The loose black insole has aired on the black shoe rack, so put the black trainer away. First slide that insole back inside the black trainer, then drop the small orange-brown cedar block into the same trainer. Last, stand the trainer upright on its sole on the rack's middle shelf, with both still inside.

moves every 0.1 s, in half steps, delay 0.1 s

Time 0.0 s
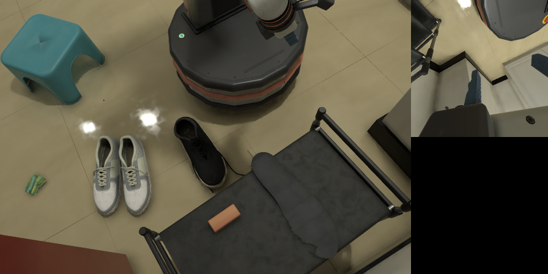C565 R530644370536590525467487594096e492543396

hold
R500498502e496508509
Re490522524
Re486534533
Re486540535
Re488540533
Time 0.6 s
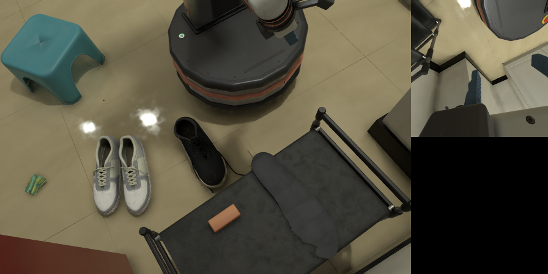C565 R530644370536590525468487594096e490547400

R502502500e492532524
Re497522515
hold
hold
R499498496496496501500
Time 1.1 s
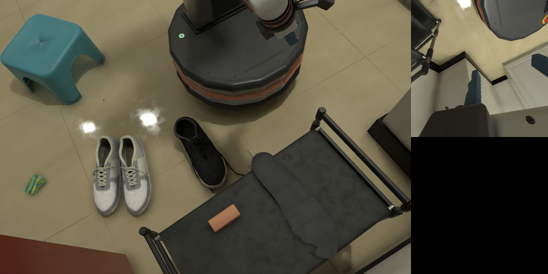C565 R530644370536590525468487594096e489554406

R489492474484478499500
R480484451469458498500
R480480441459450500500
R485480442457450500497
R489478443455452500500
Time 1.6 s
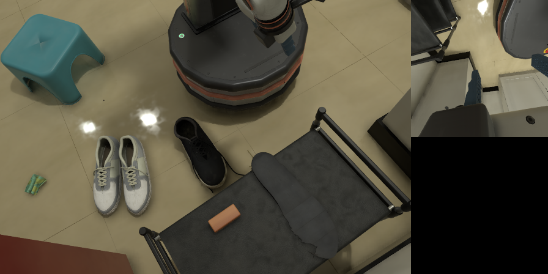C565 R526641359531594512439509579096e488555406

R487478441452454503496
R486478439448454506500
R484476438446454506500
R484474438443456511500
R484472438442454515500
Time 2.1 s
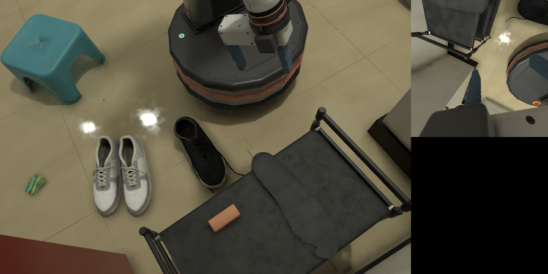C565 R522634342528594480411533532092e485556410

R491468443440452518497
R494468448441452520500
R496466450443452519500
R495466450446452516500
R494466448448454514500
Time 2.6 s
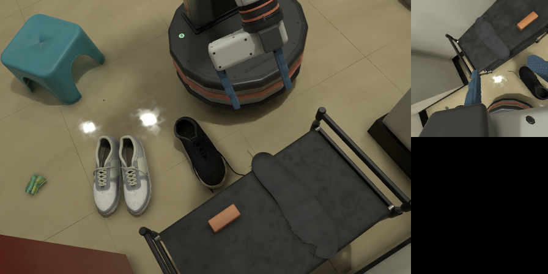C565 R520626326532578446406518471089e482556414

R495470450452458513500
R496480470471474508500
R498492492488492502500
R500498500
hold
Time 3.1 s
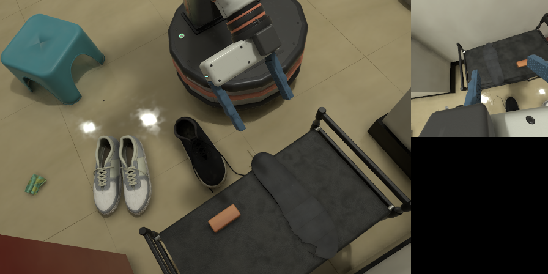C565 R519621318541564435416499445089e477557412

hold
R500506500
R500514502e500514500
R502524502e498530502
R502536502e500540502
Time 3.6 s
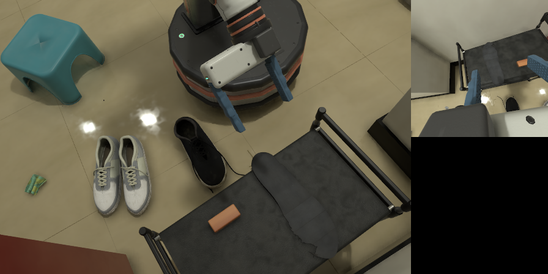C565 R519623318541564435416499446089e478558411

R500544500e500542498
R500550500e501542494
R500548500e501540496
R502542502e500540498
R500540502e500540500
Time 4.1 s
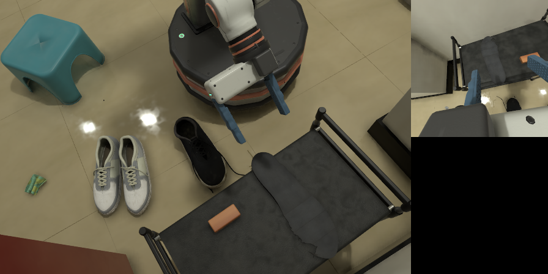C565 R519636318541564435416499446089e478569411

R500540502e500540500
R500540502e500540500
R502538502e500540500
R500538500e500540500
R500540500e500540498
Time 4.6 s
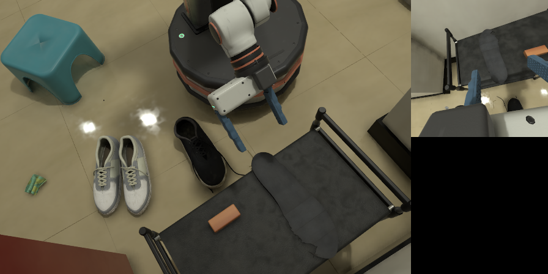C565 R519647318541564435416500446089e478580411

R500538500e500540500
R500538502e500540500
R500538502e500540500
R502538502e500540500
R502538500e500540500
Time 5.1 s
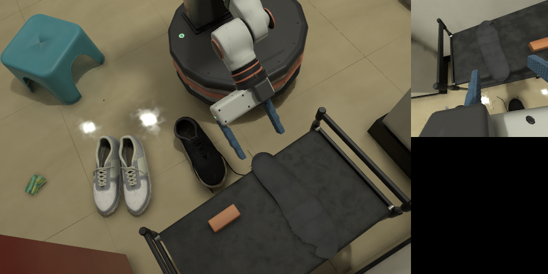C565 R519658318541564435416500446089e478592411

R500540500e500540498
R500538500e500540500
R500538500e500540500
R500534502e498540502
R500524502e497538507
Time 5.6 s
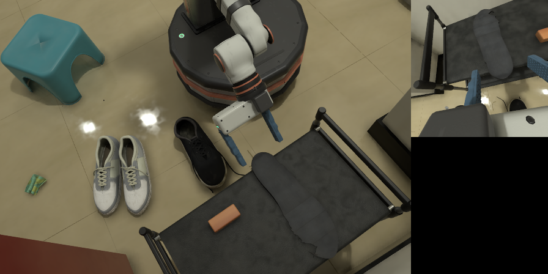C565 R519669318541564435416500446089e478603411

R502514500e499524504
hold
hold
R500500502
hold
hold
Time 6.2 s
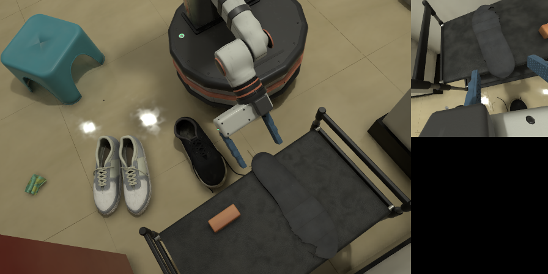C565 R519672318541564435416500446089e478608412

R508510486
R514520475
R514522475
R511518482500502500470
R497510484
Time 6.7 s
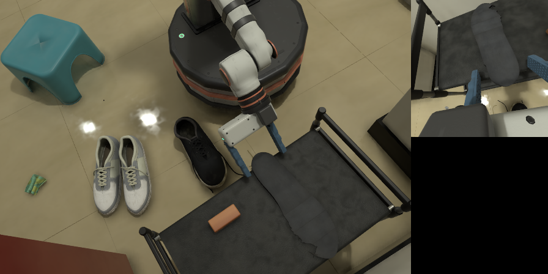C565 R521676313542564435416500446089e480607405

R483502485500500500460
R475500486500500500460
R477500486500500500466
R486500492
R495500497
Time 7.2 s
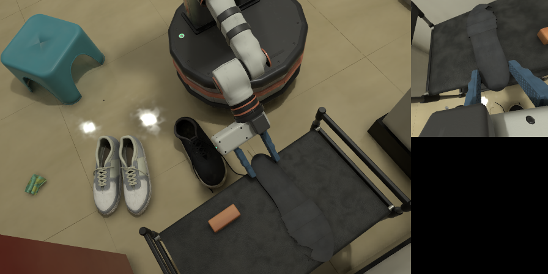C565 R517677309542564435416500446055e479607401

hold
R502500502500500502490
R502500502500500502490
R500500500500500500490
R500500500500500500490
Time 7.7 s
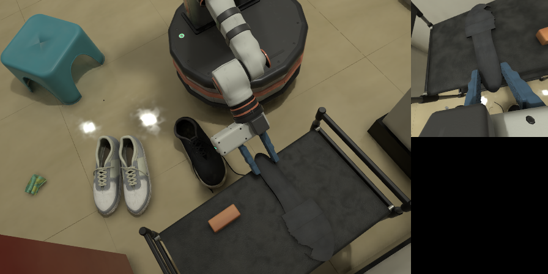C565 R516677309541564435416499446042e479607400

R500500500500500500490
R500500502500500500490
R500500502500500500490
R502500502500500500490
R502500502500500500490
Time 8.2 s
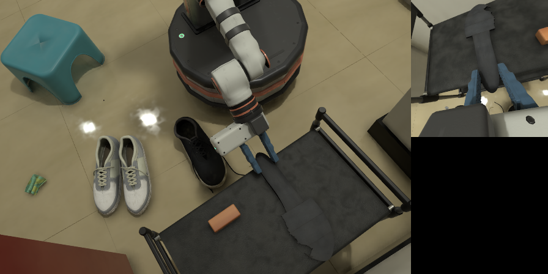C565 R516677309541564435416500446036e478607400

R500500500500500500490
R500500500
hold
R499494504
R489462518
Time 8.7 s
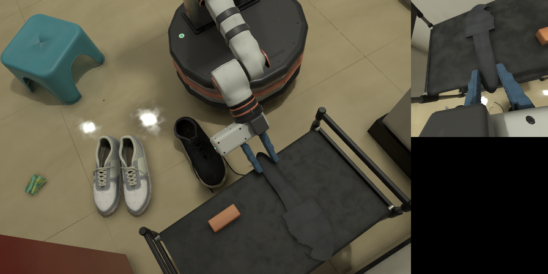C565 R516677309541564435416500446034e478607400

R478426535
R469418551502500502500
R462426558507498503500
R452438570511498504500
R444450582514498508500
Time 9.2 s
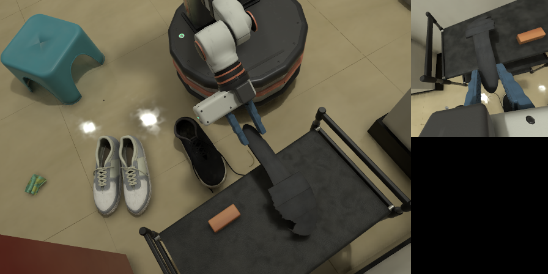C565 R507658322539567437415500447034e468609417

R437456587518498509500
R432458590522498508500
R432466590524496510500
R432474590525494516500
R430494593530492521500
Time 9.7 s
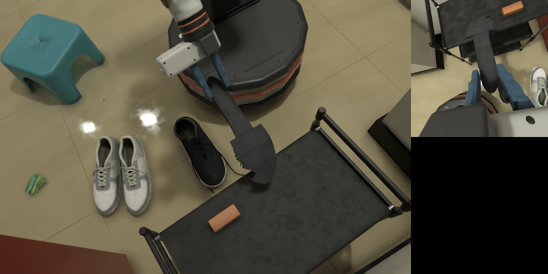C565 R489647346533581452416502446034e448601434

R426514594535492526500
R422536590540494527500
R418554585542496529500
R415566577539500525500
R415574569537504521500
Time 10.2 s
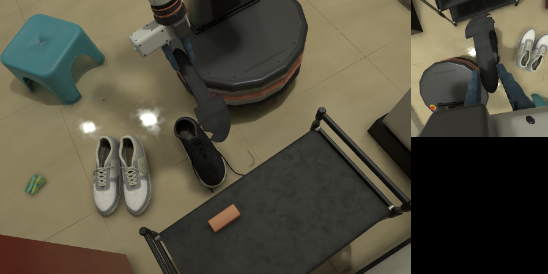C565 R467655371513598484418502443034e423585434

R418580561534506518500
R423582555531506514500
R427584553527506513500
R434580547521506514500
R461548530512502510500
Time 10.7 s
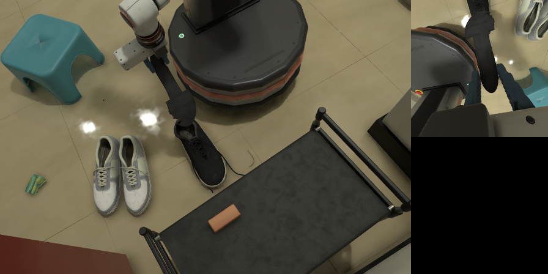C565 R445678387500599514414507449034e422584430

R488514510
hold
hold
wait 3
R502500498
hold
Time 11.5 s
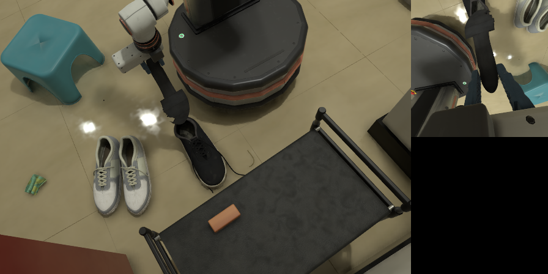C565 R442682390497598517414506449034e425587431

hold
R502498500
hold
R502502500
R502512500e502514500
R500522500e500524498
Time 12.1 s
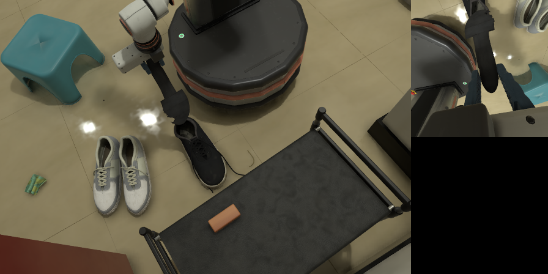C565 R442682390497598517414506449034e425588431

R500532498e500534498
R502544498e506544499
R502550500e510550500
R500544500e504544501
R500538500e500540500
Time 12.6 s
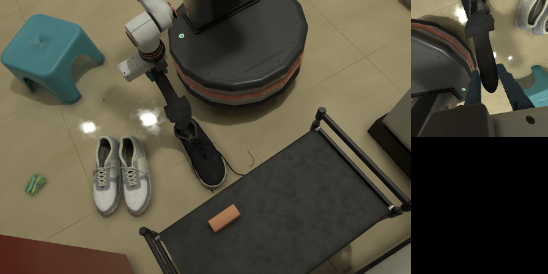C565 R442693389497598518414506449034e427598431

R500534502e498536500
R502532502e498536500
R502536500e500538500
R500536500e500538498
R500534500e498536498
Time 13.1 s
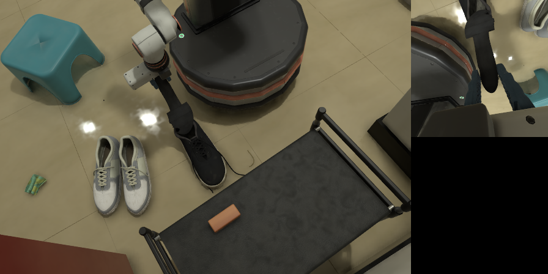C565 R442703390497598517414506449034e427608431

R502536500e500538500
R502538500e500540500
R502538500e498540498
R502540500e500542498
R502540500e500540498
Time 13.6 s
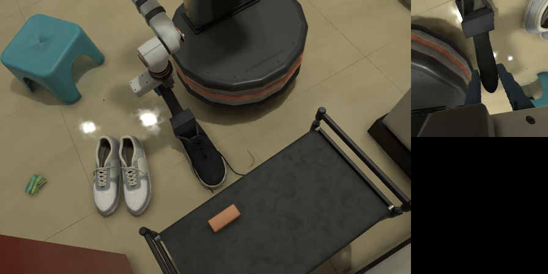C565 R442714390496598517414505449034e426619432

R502538500500500500500e498538498
R502536500e496538499
R502528500e489532498
R502518498e491518498
R502508498
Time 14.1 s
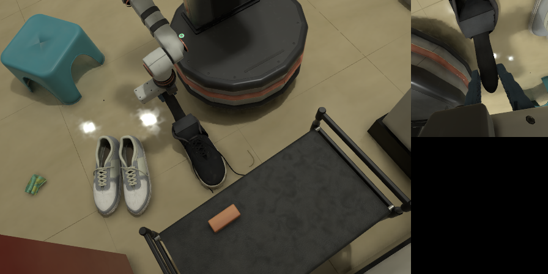C565 R442724390496598518414506450034e425629431

hold
hold
hold
R508514486498500500500
R514528477496502501500
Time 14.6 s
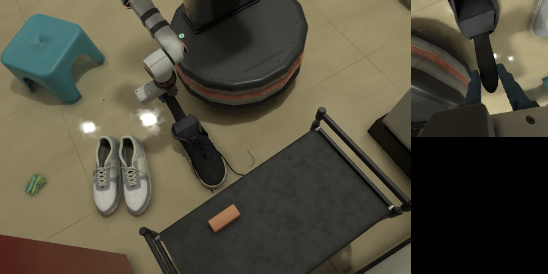C565 R442725390496598518414506449034e425630431

R516532477
R512536479496500503500
R514538477494500501500
R516540479492500500500
R518540478491500498500
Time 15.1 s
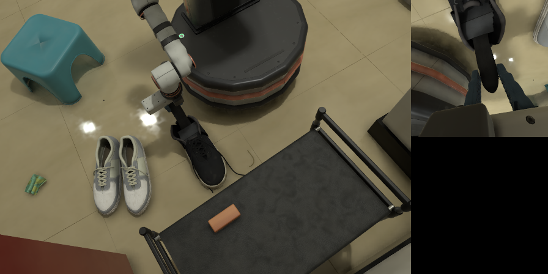C565 R446734384496599516414505450034e435639428

R518540478491502496500
R518540476487502494500
R514536479487500494500
R508520486491500496500
hold
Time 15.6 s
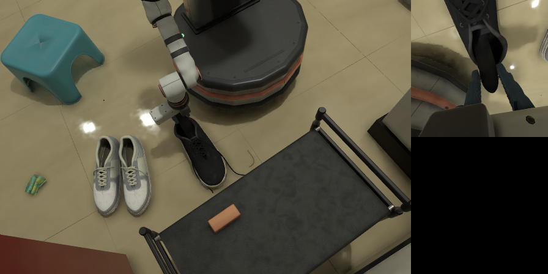C565 R450745378501600507414504449034e444645425

hold
hold
hold
R498500502
R498502502
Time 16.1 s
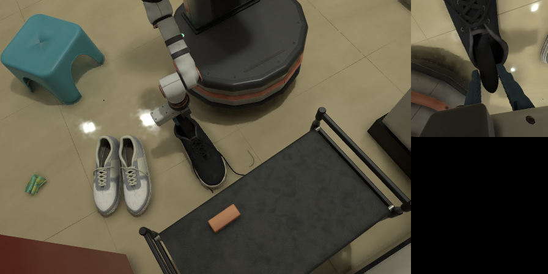C565 R451745377502600505414504449034e444645425

hold
R500500500
hold
hold
R509510482493500497500
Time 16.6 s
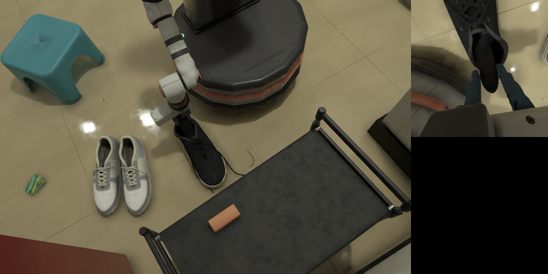C565 R450745378502600505414504449034e444645425

R520518464489500494500
R524518457487500494500
R523514459487500494500
R520506478491500496500
R516498499496500499518
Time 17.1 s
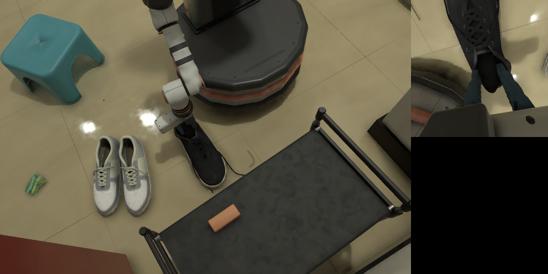C565 R455749369507600496414504449034e448647420

R514496508
R514496508500500500540
R514496508502500500539
R512496508502500500517
R507498505500500500500
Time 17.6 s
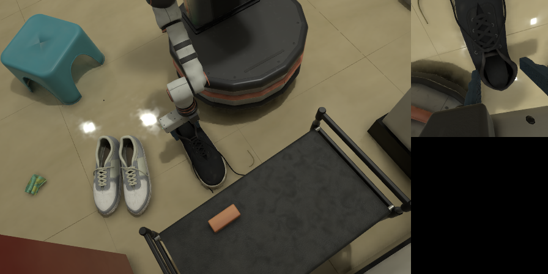C565 R459749370507600495414504449078e450648422

hold
hold
hold
hold
hold
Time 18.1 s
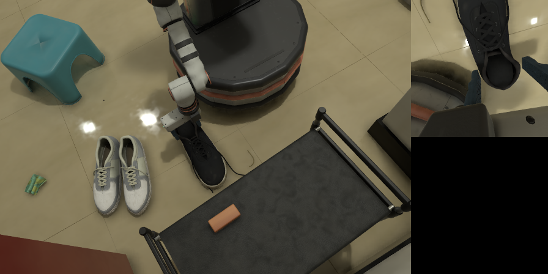C565 R460748371507600495414504449079e450648423

hold
hold
R492484502498500502491
R482470503495502507466
R471476506492504512500
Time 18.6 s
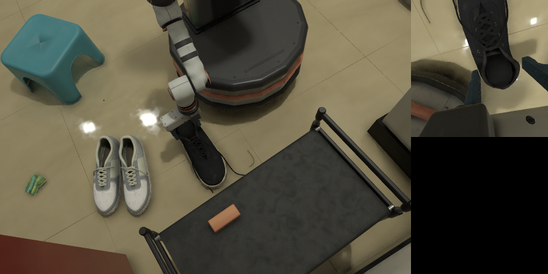C565 R459747371507600494414503449078e449647424

R459488508489504514463
R453494509487506515500
R454494507487506515500
R472496505492502510500
hold
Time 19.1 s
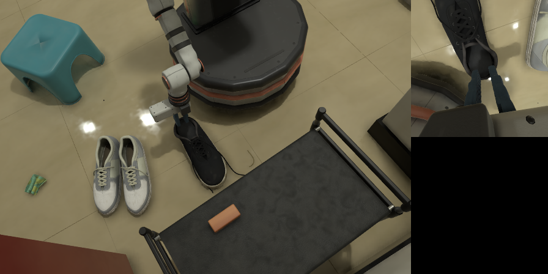C565 R448743372493598484412486454020e444644431

hold
R502500500500500500480
hold
hold
hold
hold
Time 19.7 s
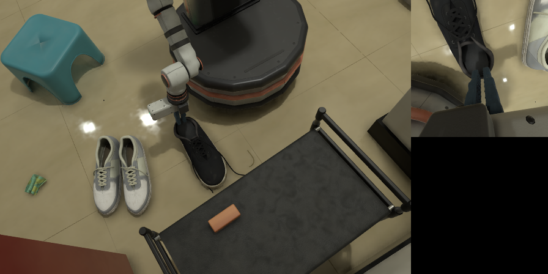C565 R447743373492598483413485454000e444643432

hold
R500502500
R500516500
R500532500
R500540500
R500540500
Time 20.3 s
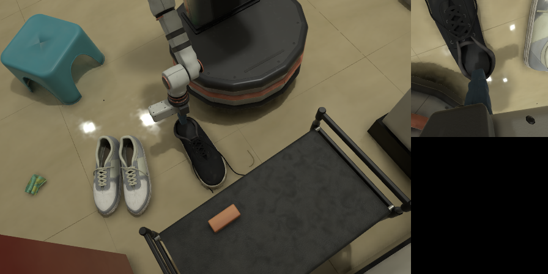C565 R447747373492598483413485454000e446645430

R502540498
R503542493
R503542493
R503538493
R504522497
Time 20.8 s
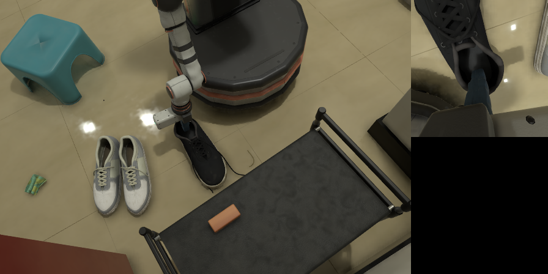C565 R447759372492598483413485454000e455649419

hold
hold
hold
R501466506
R504434511
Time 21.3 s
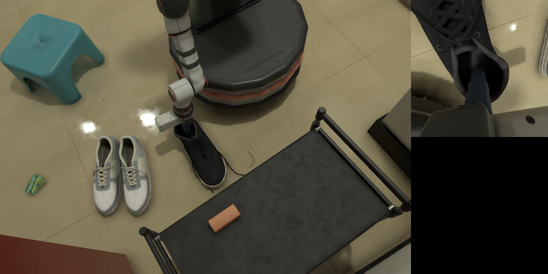C565 R448762371492598483413485454000e458650415

R509422506498502500510
R516422489496502499500
R523426459493504497536
R532440421489510496500
R541450394485512495540
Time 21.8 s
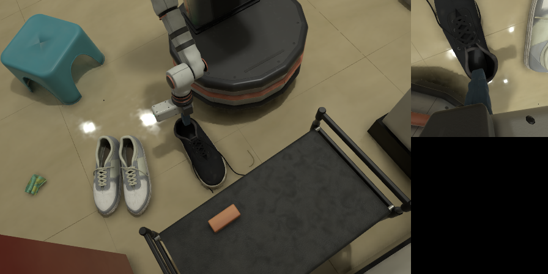C565 R451741369492597479412483456000e447645431

R543448386483514495540
R541442392483514495540
R538432401481514496540
R534422410481516497540
R533412416481518497530
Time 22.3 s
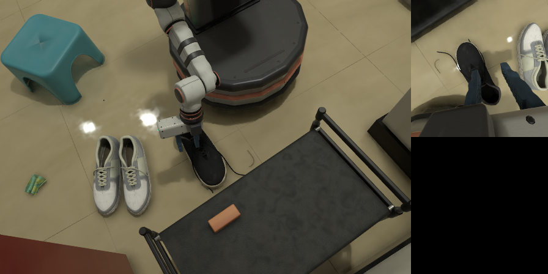C565 R462725340493593465406482471044e451648419

R530404425479518498500
R528394434477518496500
R525388440477520496500
R523384449477524496500
R520384453475524495500
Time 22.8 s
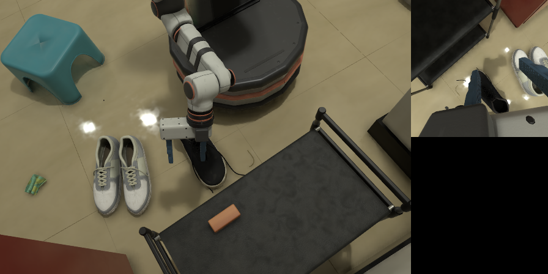C565 R470697319487585448402481493074e456650411

R518388454474526493500
R520396453476526490500
R527414448480526490500
R535434440484524489500
R546456430488520488500
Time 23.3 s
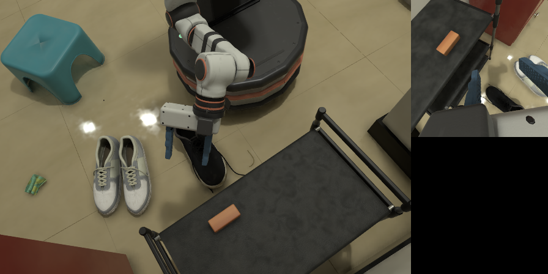C565 R476668306478573435403490522074e467650401

R552474423492516489500
R559486413497514493500
R557494414499514496500
R550502421500512498500
R537518436498508498500
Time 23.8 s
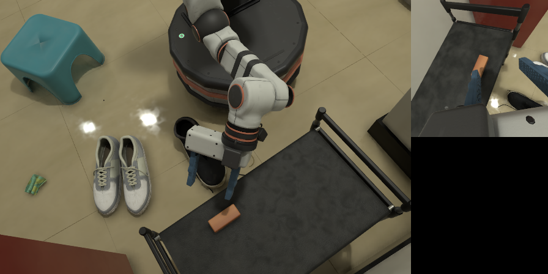C565 R490661283472571435408499539074e486640380

R516544458498504498500
R502552477
R498530492500500500500
hold
hold
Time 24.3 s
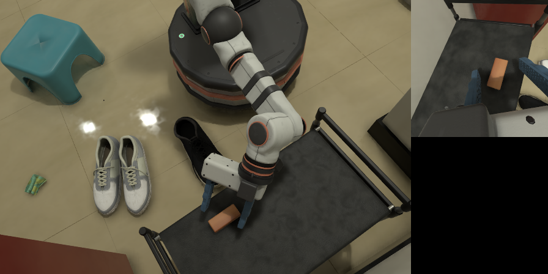C565 R494670273470571436410500543074e491631371

hold
R498516498
R497530496
R497530496
R498522500500500500477
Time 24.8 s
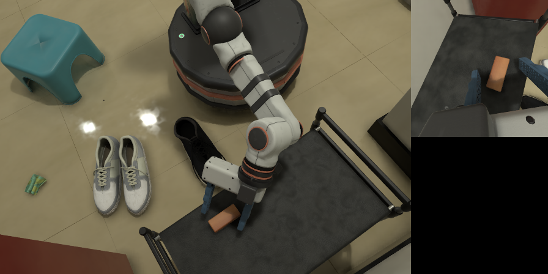C565 R494674272470571436410500543074e491630371

R491512506
R481504510500500500460
R478498512498500500460
R480498512498500500476
R487500507500500500500
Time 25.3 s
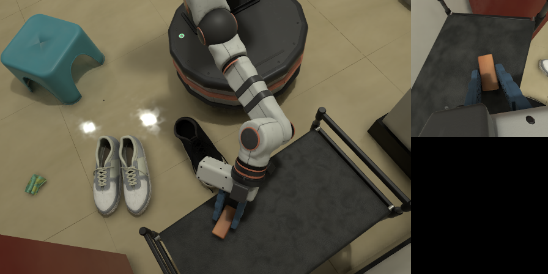C565 R490677274470570436410500543030e488633372

hold
hold
R500498502500500500490
R500498502500500500490
R500498502500500500490
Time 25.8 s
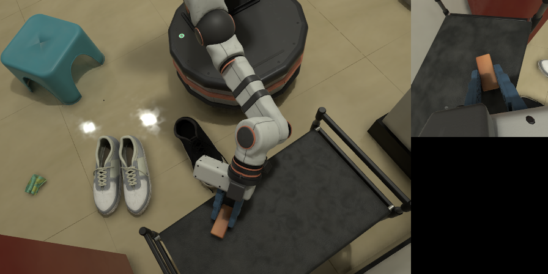C565 R489677274470571436410500543029e487634373

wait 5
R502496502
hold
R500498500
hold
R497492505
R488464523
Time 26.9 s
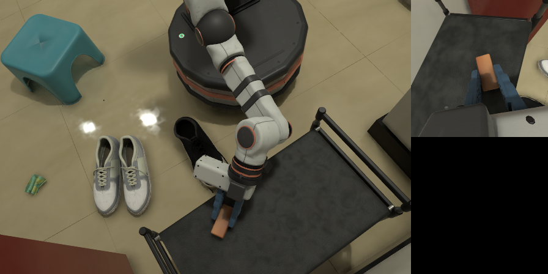C565 R489677274470571436410500543029e487634373

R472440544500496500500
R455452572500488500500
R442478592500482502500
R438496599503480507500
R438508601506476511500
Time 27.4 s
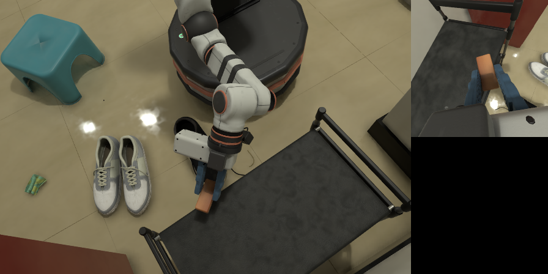C565 R480667289476570433406500535030e474646388

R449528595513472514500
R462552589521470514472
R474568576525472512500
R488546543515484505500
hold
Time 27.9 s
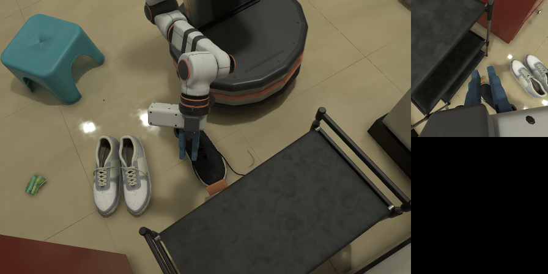C565 R467677314484577438401487509008e450648408

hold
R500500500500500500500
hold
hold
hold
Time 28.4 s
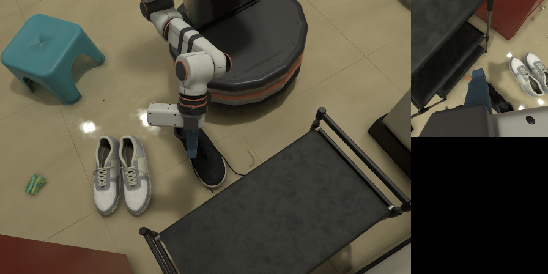C565 R467679316486578439401487506000e448647409

hold
R529536501513480502514
R555576500527458501529
R565588498531452502500
R563586500531450502535
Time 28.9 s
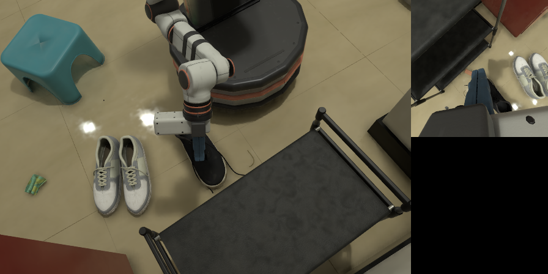C565 R473687316494584446401486490008e452648408

R562584502531450500500
R562584502531452500515
R560584503531452502500
R556578504529454501500
R535544503516472501500
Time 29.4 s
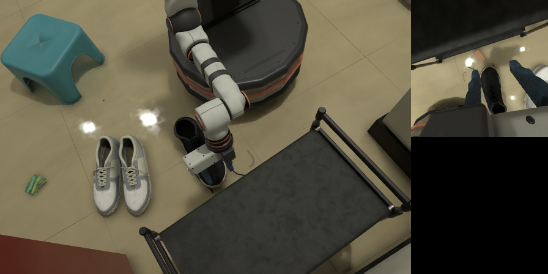C565 R490712316512596476418496443058e468648394

R513510502
hold
hold
R500500500
R500506500
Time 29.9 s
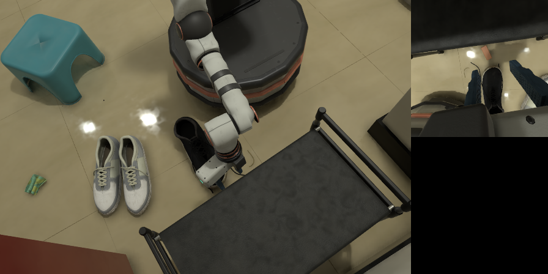C565 R494718316514598485426500433058e473646388

R500516500e498516500
R500526500e498532500
R500534500e498540500
R500542500e500540498
R500552500e504540497
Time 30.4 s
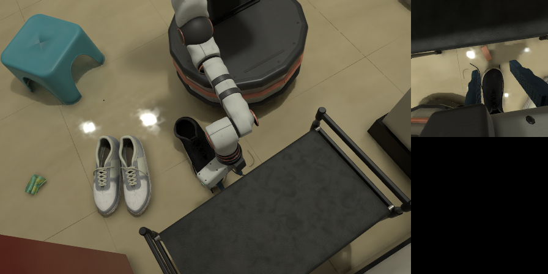C565 R494724316514598485426500433058e473651388

R500548500e502540498
R500540502e498540500
R500538502e498540500
R500538500e500540500
R500540500e500540500
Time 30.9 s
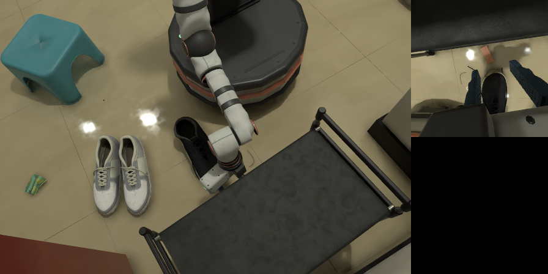C565 R494737316514598485426500433058e474663388

R500538500e498540500
R500538500e498540500
R500538500e498540500
R500538500e498540500
R500540500e500540500
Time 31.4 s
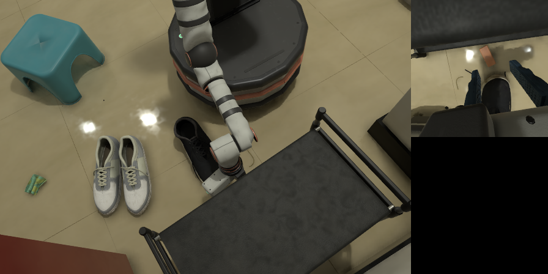C565 R494748316514598485426500433058e474674388

R500538500e498540500
R500538500e498540500
R500540502e498540500
R500538502e498540500
R500534500e498540500
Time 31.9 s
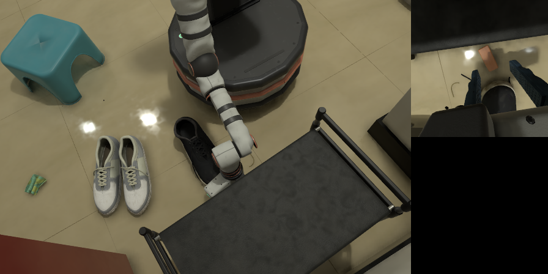C565 R494759316514598485426500433058e474685388

R500526500e494542503
R500514500e496528503
hold
hold
hold
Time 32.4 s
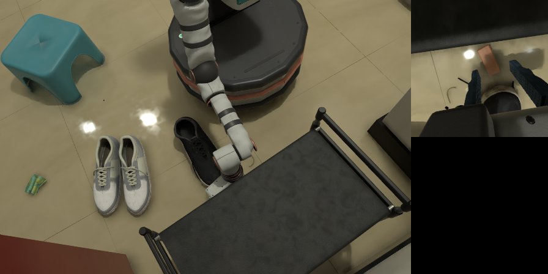C565 R494765316514598485426500433058e473694388

hold
R502522500
R502544500
R500546500
R498536498498500500470
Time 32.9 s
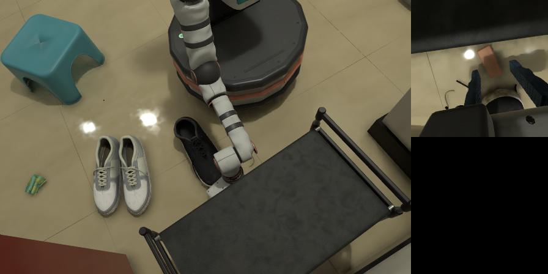C565 R494770316514598485426500433058e475692386

R488520492
R483506485
R488500488
R495498497500500500500
hold
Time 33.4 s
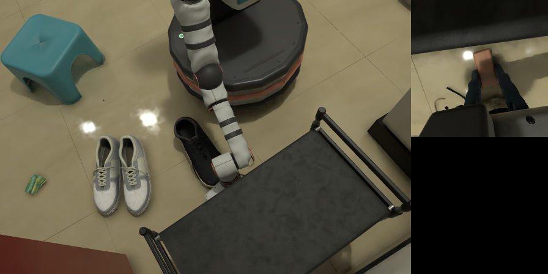C565 R492775314514598485426500433030e476690382

R500500500500500500490
R500500500500500500490
R500498500500500500490
hold
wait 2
R500492500e500492500
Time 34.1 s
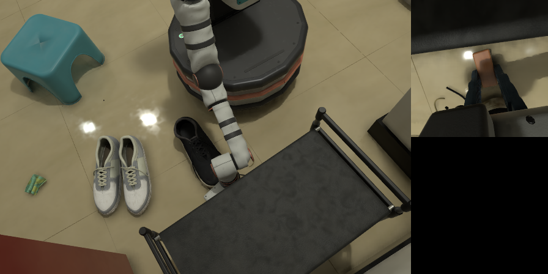C565 R492775314514598485426500433029e476690381

R500478500e500480500
R500464500e500468502
R500454500e497464505
R500450500e495464507
R500456500e497462505
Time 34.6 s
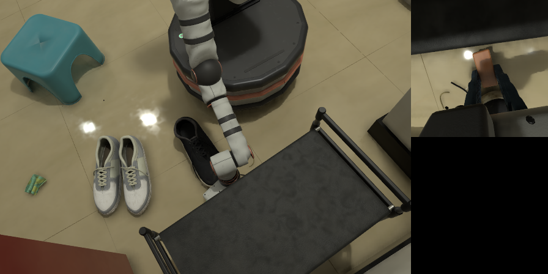C565 R492768314514598485426500433029e476684382

R500462502e500462500
R500462500e500462500
R500462500e500462500
R500462500e500462500
R500460500e500462500
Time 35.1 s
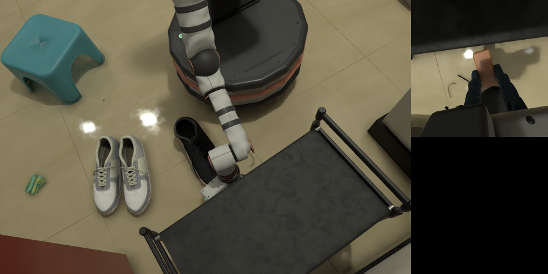C565 R492757314514598485426500433029e475674382

R500462500e500460500
R500462500e500460500
R500466500e504460497
R500478502e507460493
Re505478495
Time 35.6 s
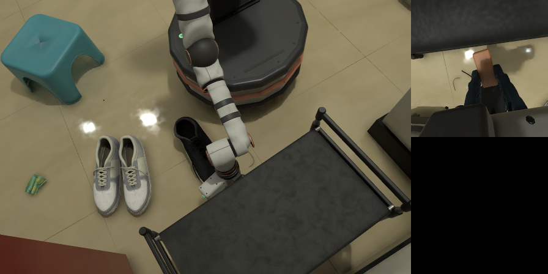C565 R491746314514598485426500433029e476663382

hold
hold
hold
R471492538507504507500
R444484578517506513500
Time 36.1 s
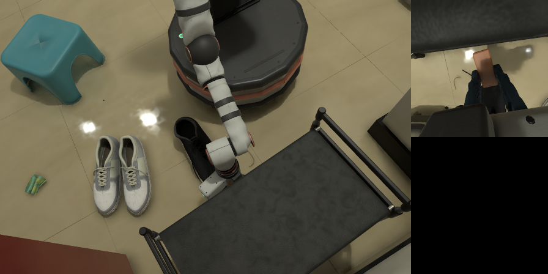C565 R492746314514598485426500433029e476660381

R436482594519508515500
R434484594521508516500
R434488594521506516500
R436490594521506514500
R438492591521508514500
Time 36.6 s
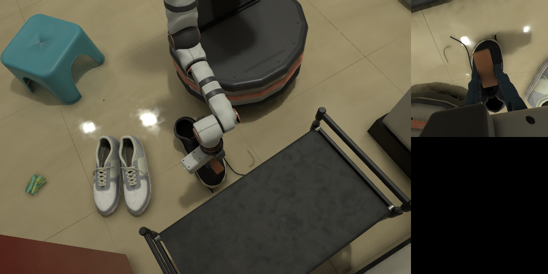C565 R475741338499600500421500439029e461667401

R438494589521508514500
R440498589521506512500
R440500589521506512500
R440500589521508512500
R444498582519508513500
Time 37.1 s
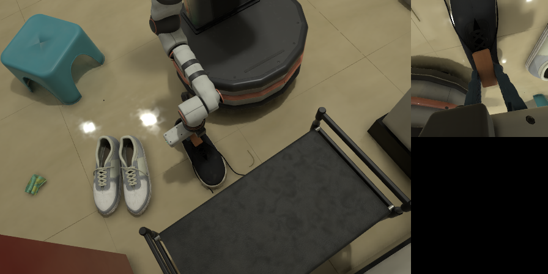C565 R458740362488597519417500444029e448665414

R467498549512504508500
R489500516
hold
hold
hold
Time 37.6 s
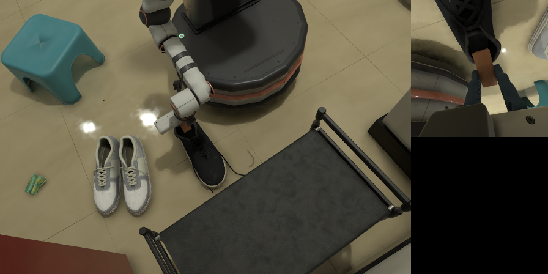C565 R450740374483595528415500447029e442663419

hold
hold
R500500498
hold
R500500500
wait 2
R500522500
R500544500
R502552500
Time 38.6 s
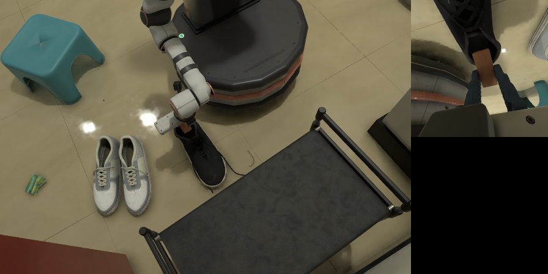C565 R450742374483595528415501447029e443663418

R502548500498500500513
R500528500
hold
hold
R500496498
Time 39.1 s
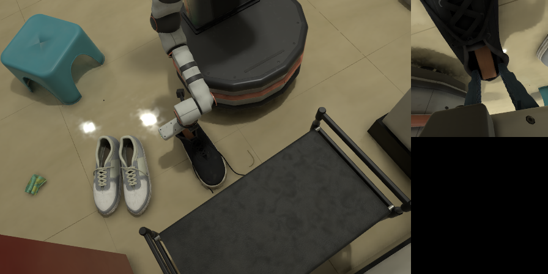C565 R450752374483595528415501447042e449666416

R497488496494500499500
R497482494487500494506
R494488491475500484500
R491498485465500478505
R493502483461500475500
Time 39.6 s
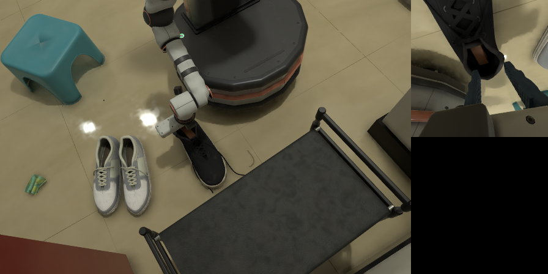C565 R449749372489598517415499447048e443663420

R493502483460500473505
R491498483458500473500
R491496485461502475500
R494498491477502484500
hold
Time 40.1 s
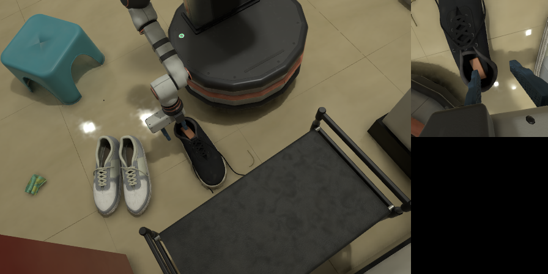C565 R447749368512597480415500447058e429652429

R498500500498500500500
hold
hold
R501512496493500493500
R502522491485500487500
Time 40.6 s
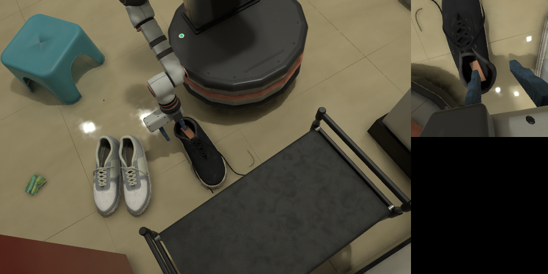C565 R447749367514596477415500447058e428651430

R502524489483500485500
R502524491483500485500
R502522491483502487500
R500520492486502489500
R500518492486500490500
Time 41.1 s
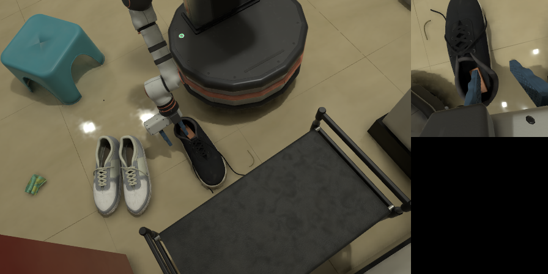C565 R447756365527589462415504447058e431654428

R501518494488500492500
R499520496490500492500
R499518496490500492500
R501518496493500493500
R500514490491500494468
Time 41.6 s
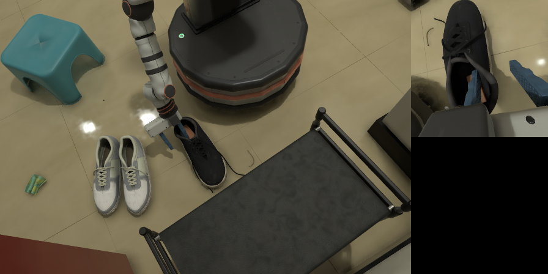C565 R447762363534581452415505447058e432656421

R493506483491500494500
R488502482
R492502491
hold
R500500500500500500500
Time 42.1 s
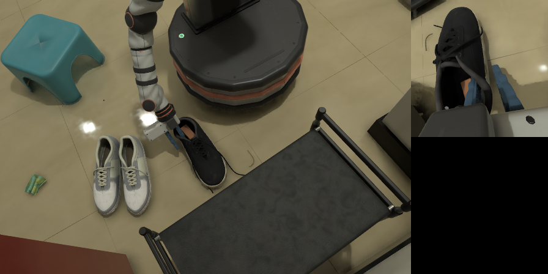C565 R446764360537576448415505447026e434658412

R500500500500500500474
hold
hold
hold
hold
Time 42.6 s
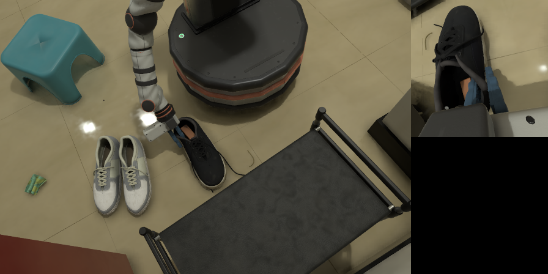C565 R445764360538577448416505447013e434658411

hold
R502494500e502496500
R502482498e502484500
R502466498e500468502
R500452500e493456507
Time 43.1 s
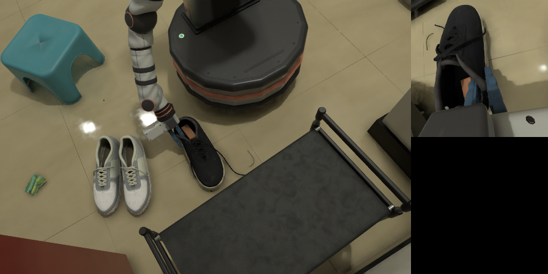C565 R446763360538577448415506447012e434657411

R500444500e486448513
R500450500e491454508
R502456500498500498500e498460500
R502460500e502462498
R502470500e514470487
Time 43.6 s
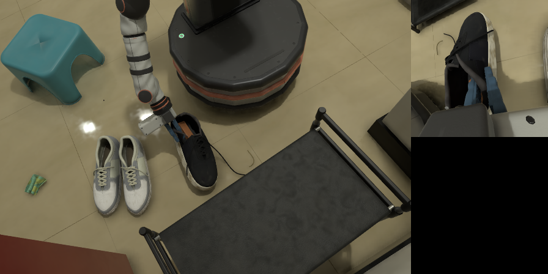C565 R445750360537577447415505447012e432644413

Re515486485
R502496500
hold
hold
hold
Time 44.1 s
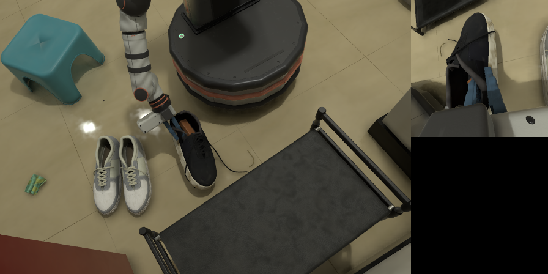C565 R446747360537576447415506447012e435641411

hold
hold
hold
hold
hold
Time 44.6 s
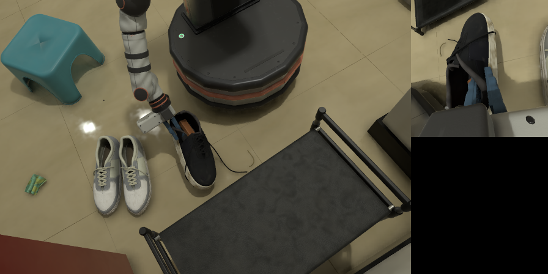C565 R446747360537576448415505447012e434641411

hold
hold
hold
hold
hold
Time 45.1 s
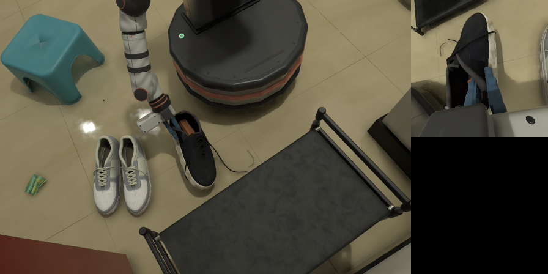C565 R446747360537576448415505447012e434641411

R506450487505488483500
R511404473510476468500
R517388472516472464500
R519386472520474466500
R517384472522474467500
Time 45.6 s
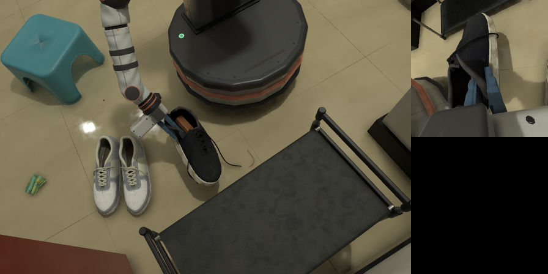C565 R447731355557572460426524437012e423631410

R515386471520474468500
R513384471520474466500
R511390473518476468500
R509430482508486480500
R503474493
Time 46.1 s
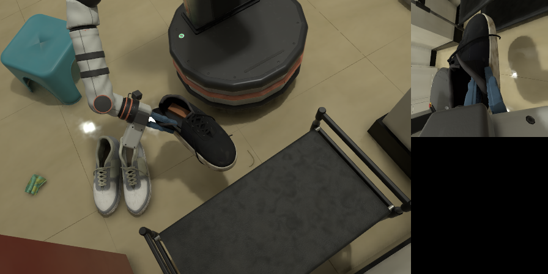C565 R451700348581557492454556431012e415616395

hold
hold
hold
hold
hold
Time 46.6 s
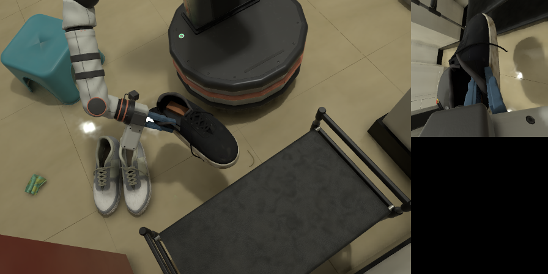C565 R451698347583555493457557430012e415615394

hold
hold
hold
hold
hold
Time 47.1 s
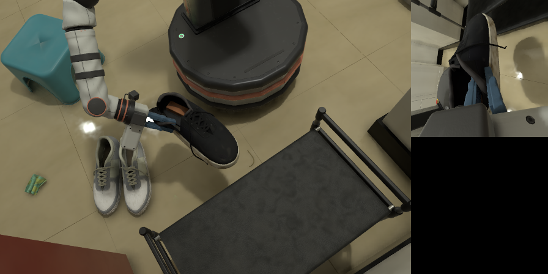C565 R451698347583555493456557430012e415615394

hold
hold
hold
hold
hold
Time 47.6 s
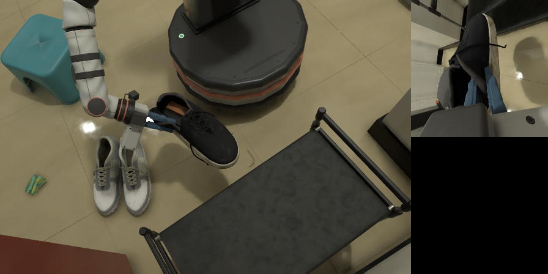C565 R451698347583555493456557430012e415615394

hold
R502496500
hold
hold
hold
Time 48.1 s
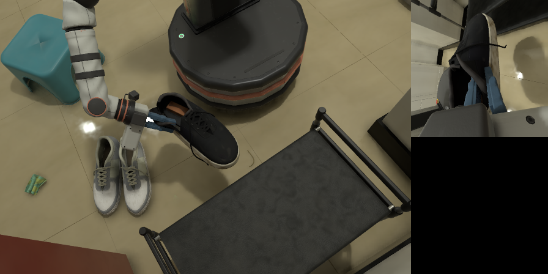C565 R451698347583555493456557430012e415615394

hold
R500498502502500498500
hold
hold
R502496500
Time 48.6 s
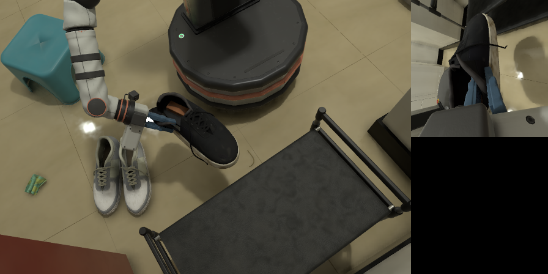C565 R451698347583555494457558431012e415615394

hold
hold
hold
hold
hold
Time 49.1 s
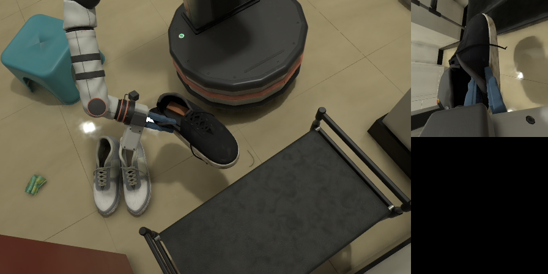C565 R451698347583555493457558431012e415615394

hold
hold
hold
hold
hold
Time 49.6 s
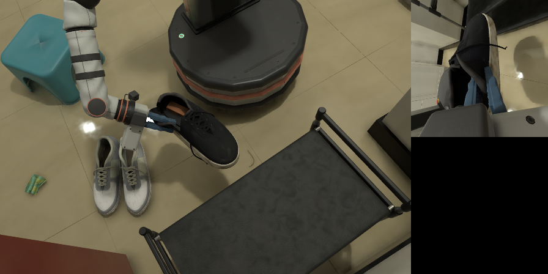C565 R451698347583555493457558431012e415615394

hold
hold
hold
hold
hold
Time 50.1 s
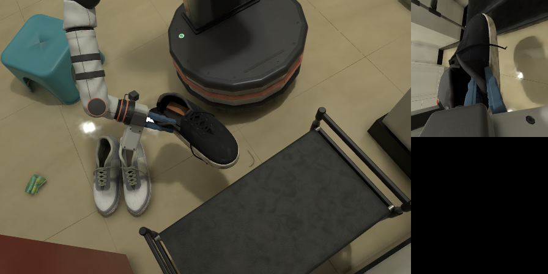C565 R451698347583555493457558431012e415615394

R546496485497506494500
R590498469497514493500
R603496462497516493500
R603498462497514493500
R600500460496514491500
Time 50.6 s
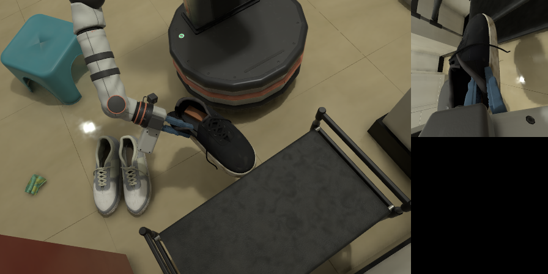C565 R466698341584552485453558433012e417619396

R598502457495516493500
R593506454497516494500
R588510451497514494500
R586514449497514494500
R582514448499514496500
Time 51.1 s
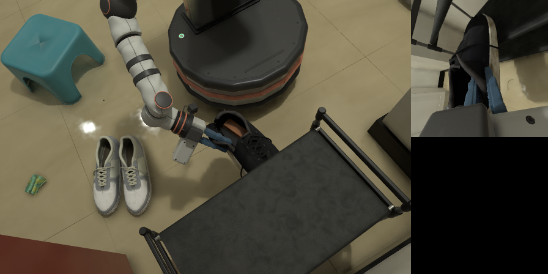C565 R492700329584548473447558438012e431636399

R573514447500510498500
R563512447498508498500
R555512447498508498500
R549510446500506498500
R546510451500504500500
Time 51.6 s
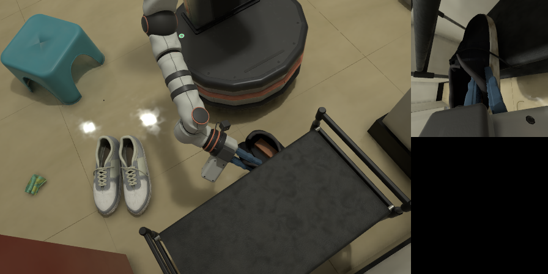C565 R511705314582547466443559443012e454645391

R540510456500504502500
R529510470501502504500
R515508485501500506500
R507504495501500504500
hold
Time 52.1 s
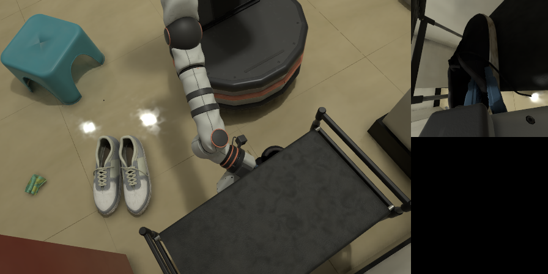C565 R520709305579550465439558445012e468641378

hold
hold
hold
hold
R500494502
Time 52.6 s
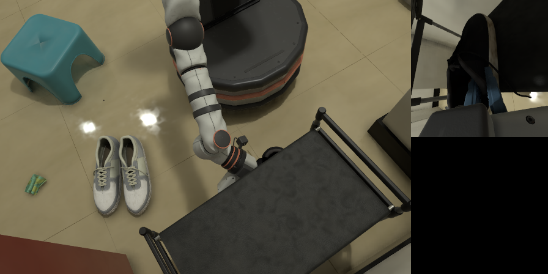C565 R520710304579551465439557446012e469640378

hold
hold
hold
hold
hold
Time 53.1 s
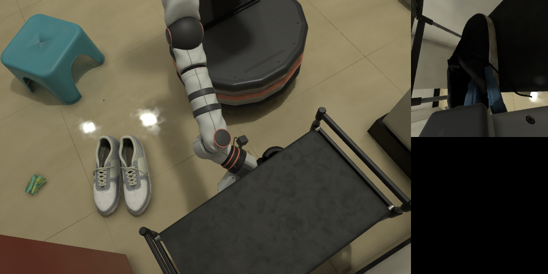C565 R520709304579551465439557446012e469641378

hold
R502500502500500500514
R503502506500500500526
R505498513500500502500
R503492524503502506535
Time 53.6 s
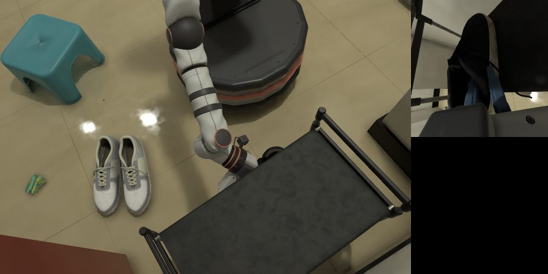C565 R521710305578551465438557446025e469641378

R501490528505504505500
R497488527505504505504
R486480525503502506500
R474468525503502506500
R462460526503502506500
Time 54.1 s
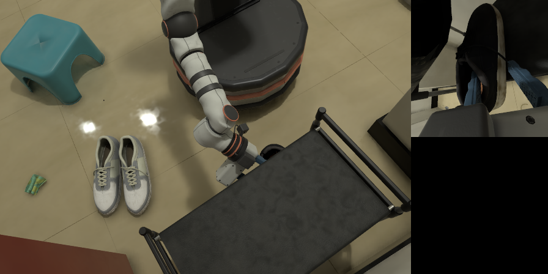C565 R519705311574557465433555450054e464647391

R454458527503502504500
R450466538
R447474551500500500500
R447478561
R451484564
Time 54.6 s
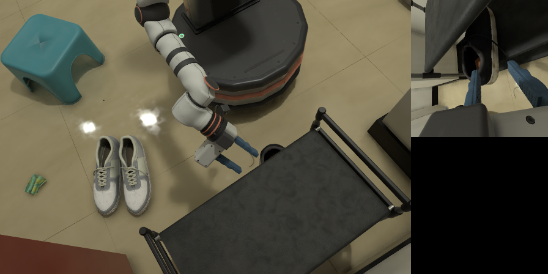C565 R505696322571560464430554452054e446646402

R471492542502498500500
hold
R500500502
hold
hold
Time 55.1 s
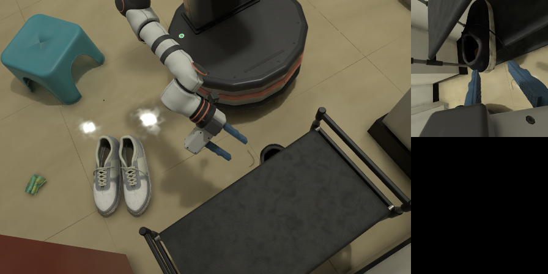C565 R500694329571560465431554452054e435640408

hold
R498502500
hold
hold
hold
hold
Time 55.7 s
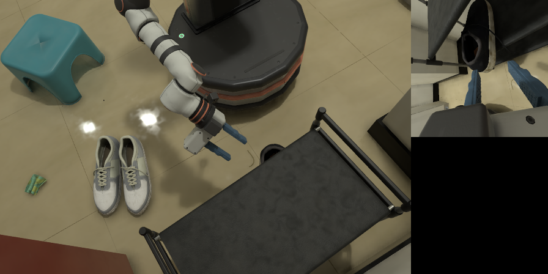C565 R500694329572560465431554452054e434640408

hold
hold
hold
hold
hold
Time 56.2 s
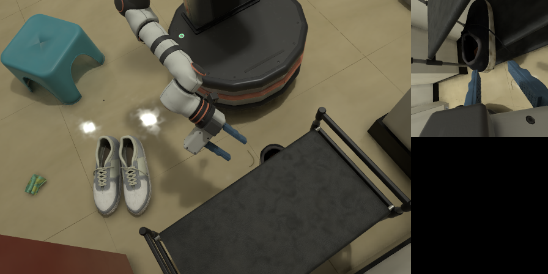C565 R500694329572560465431554452054e434640408

done
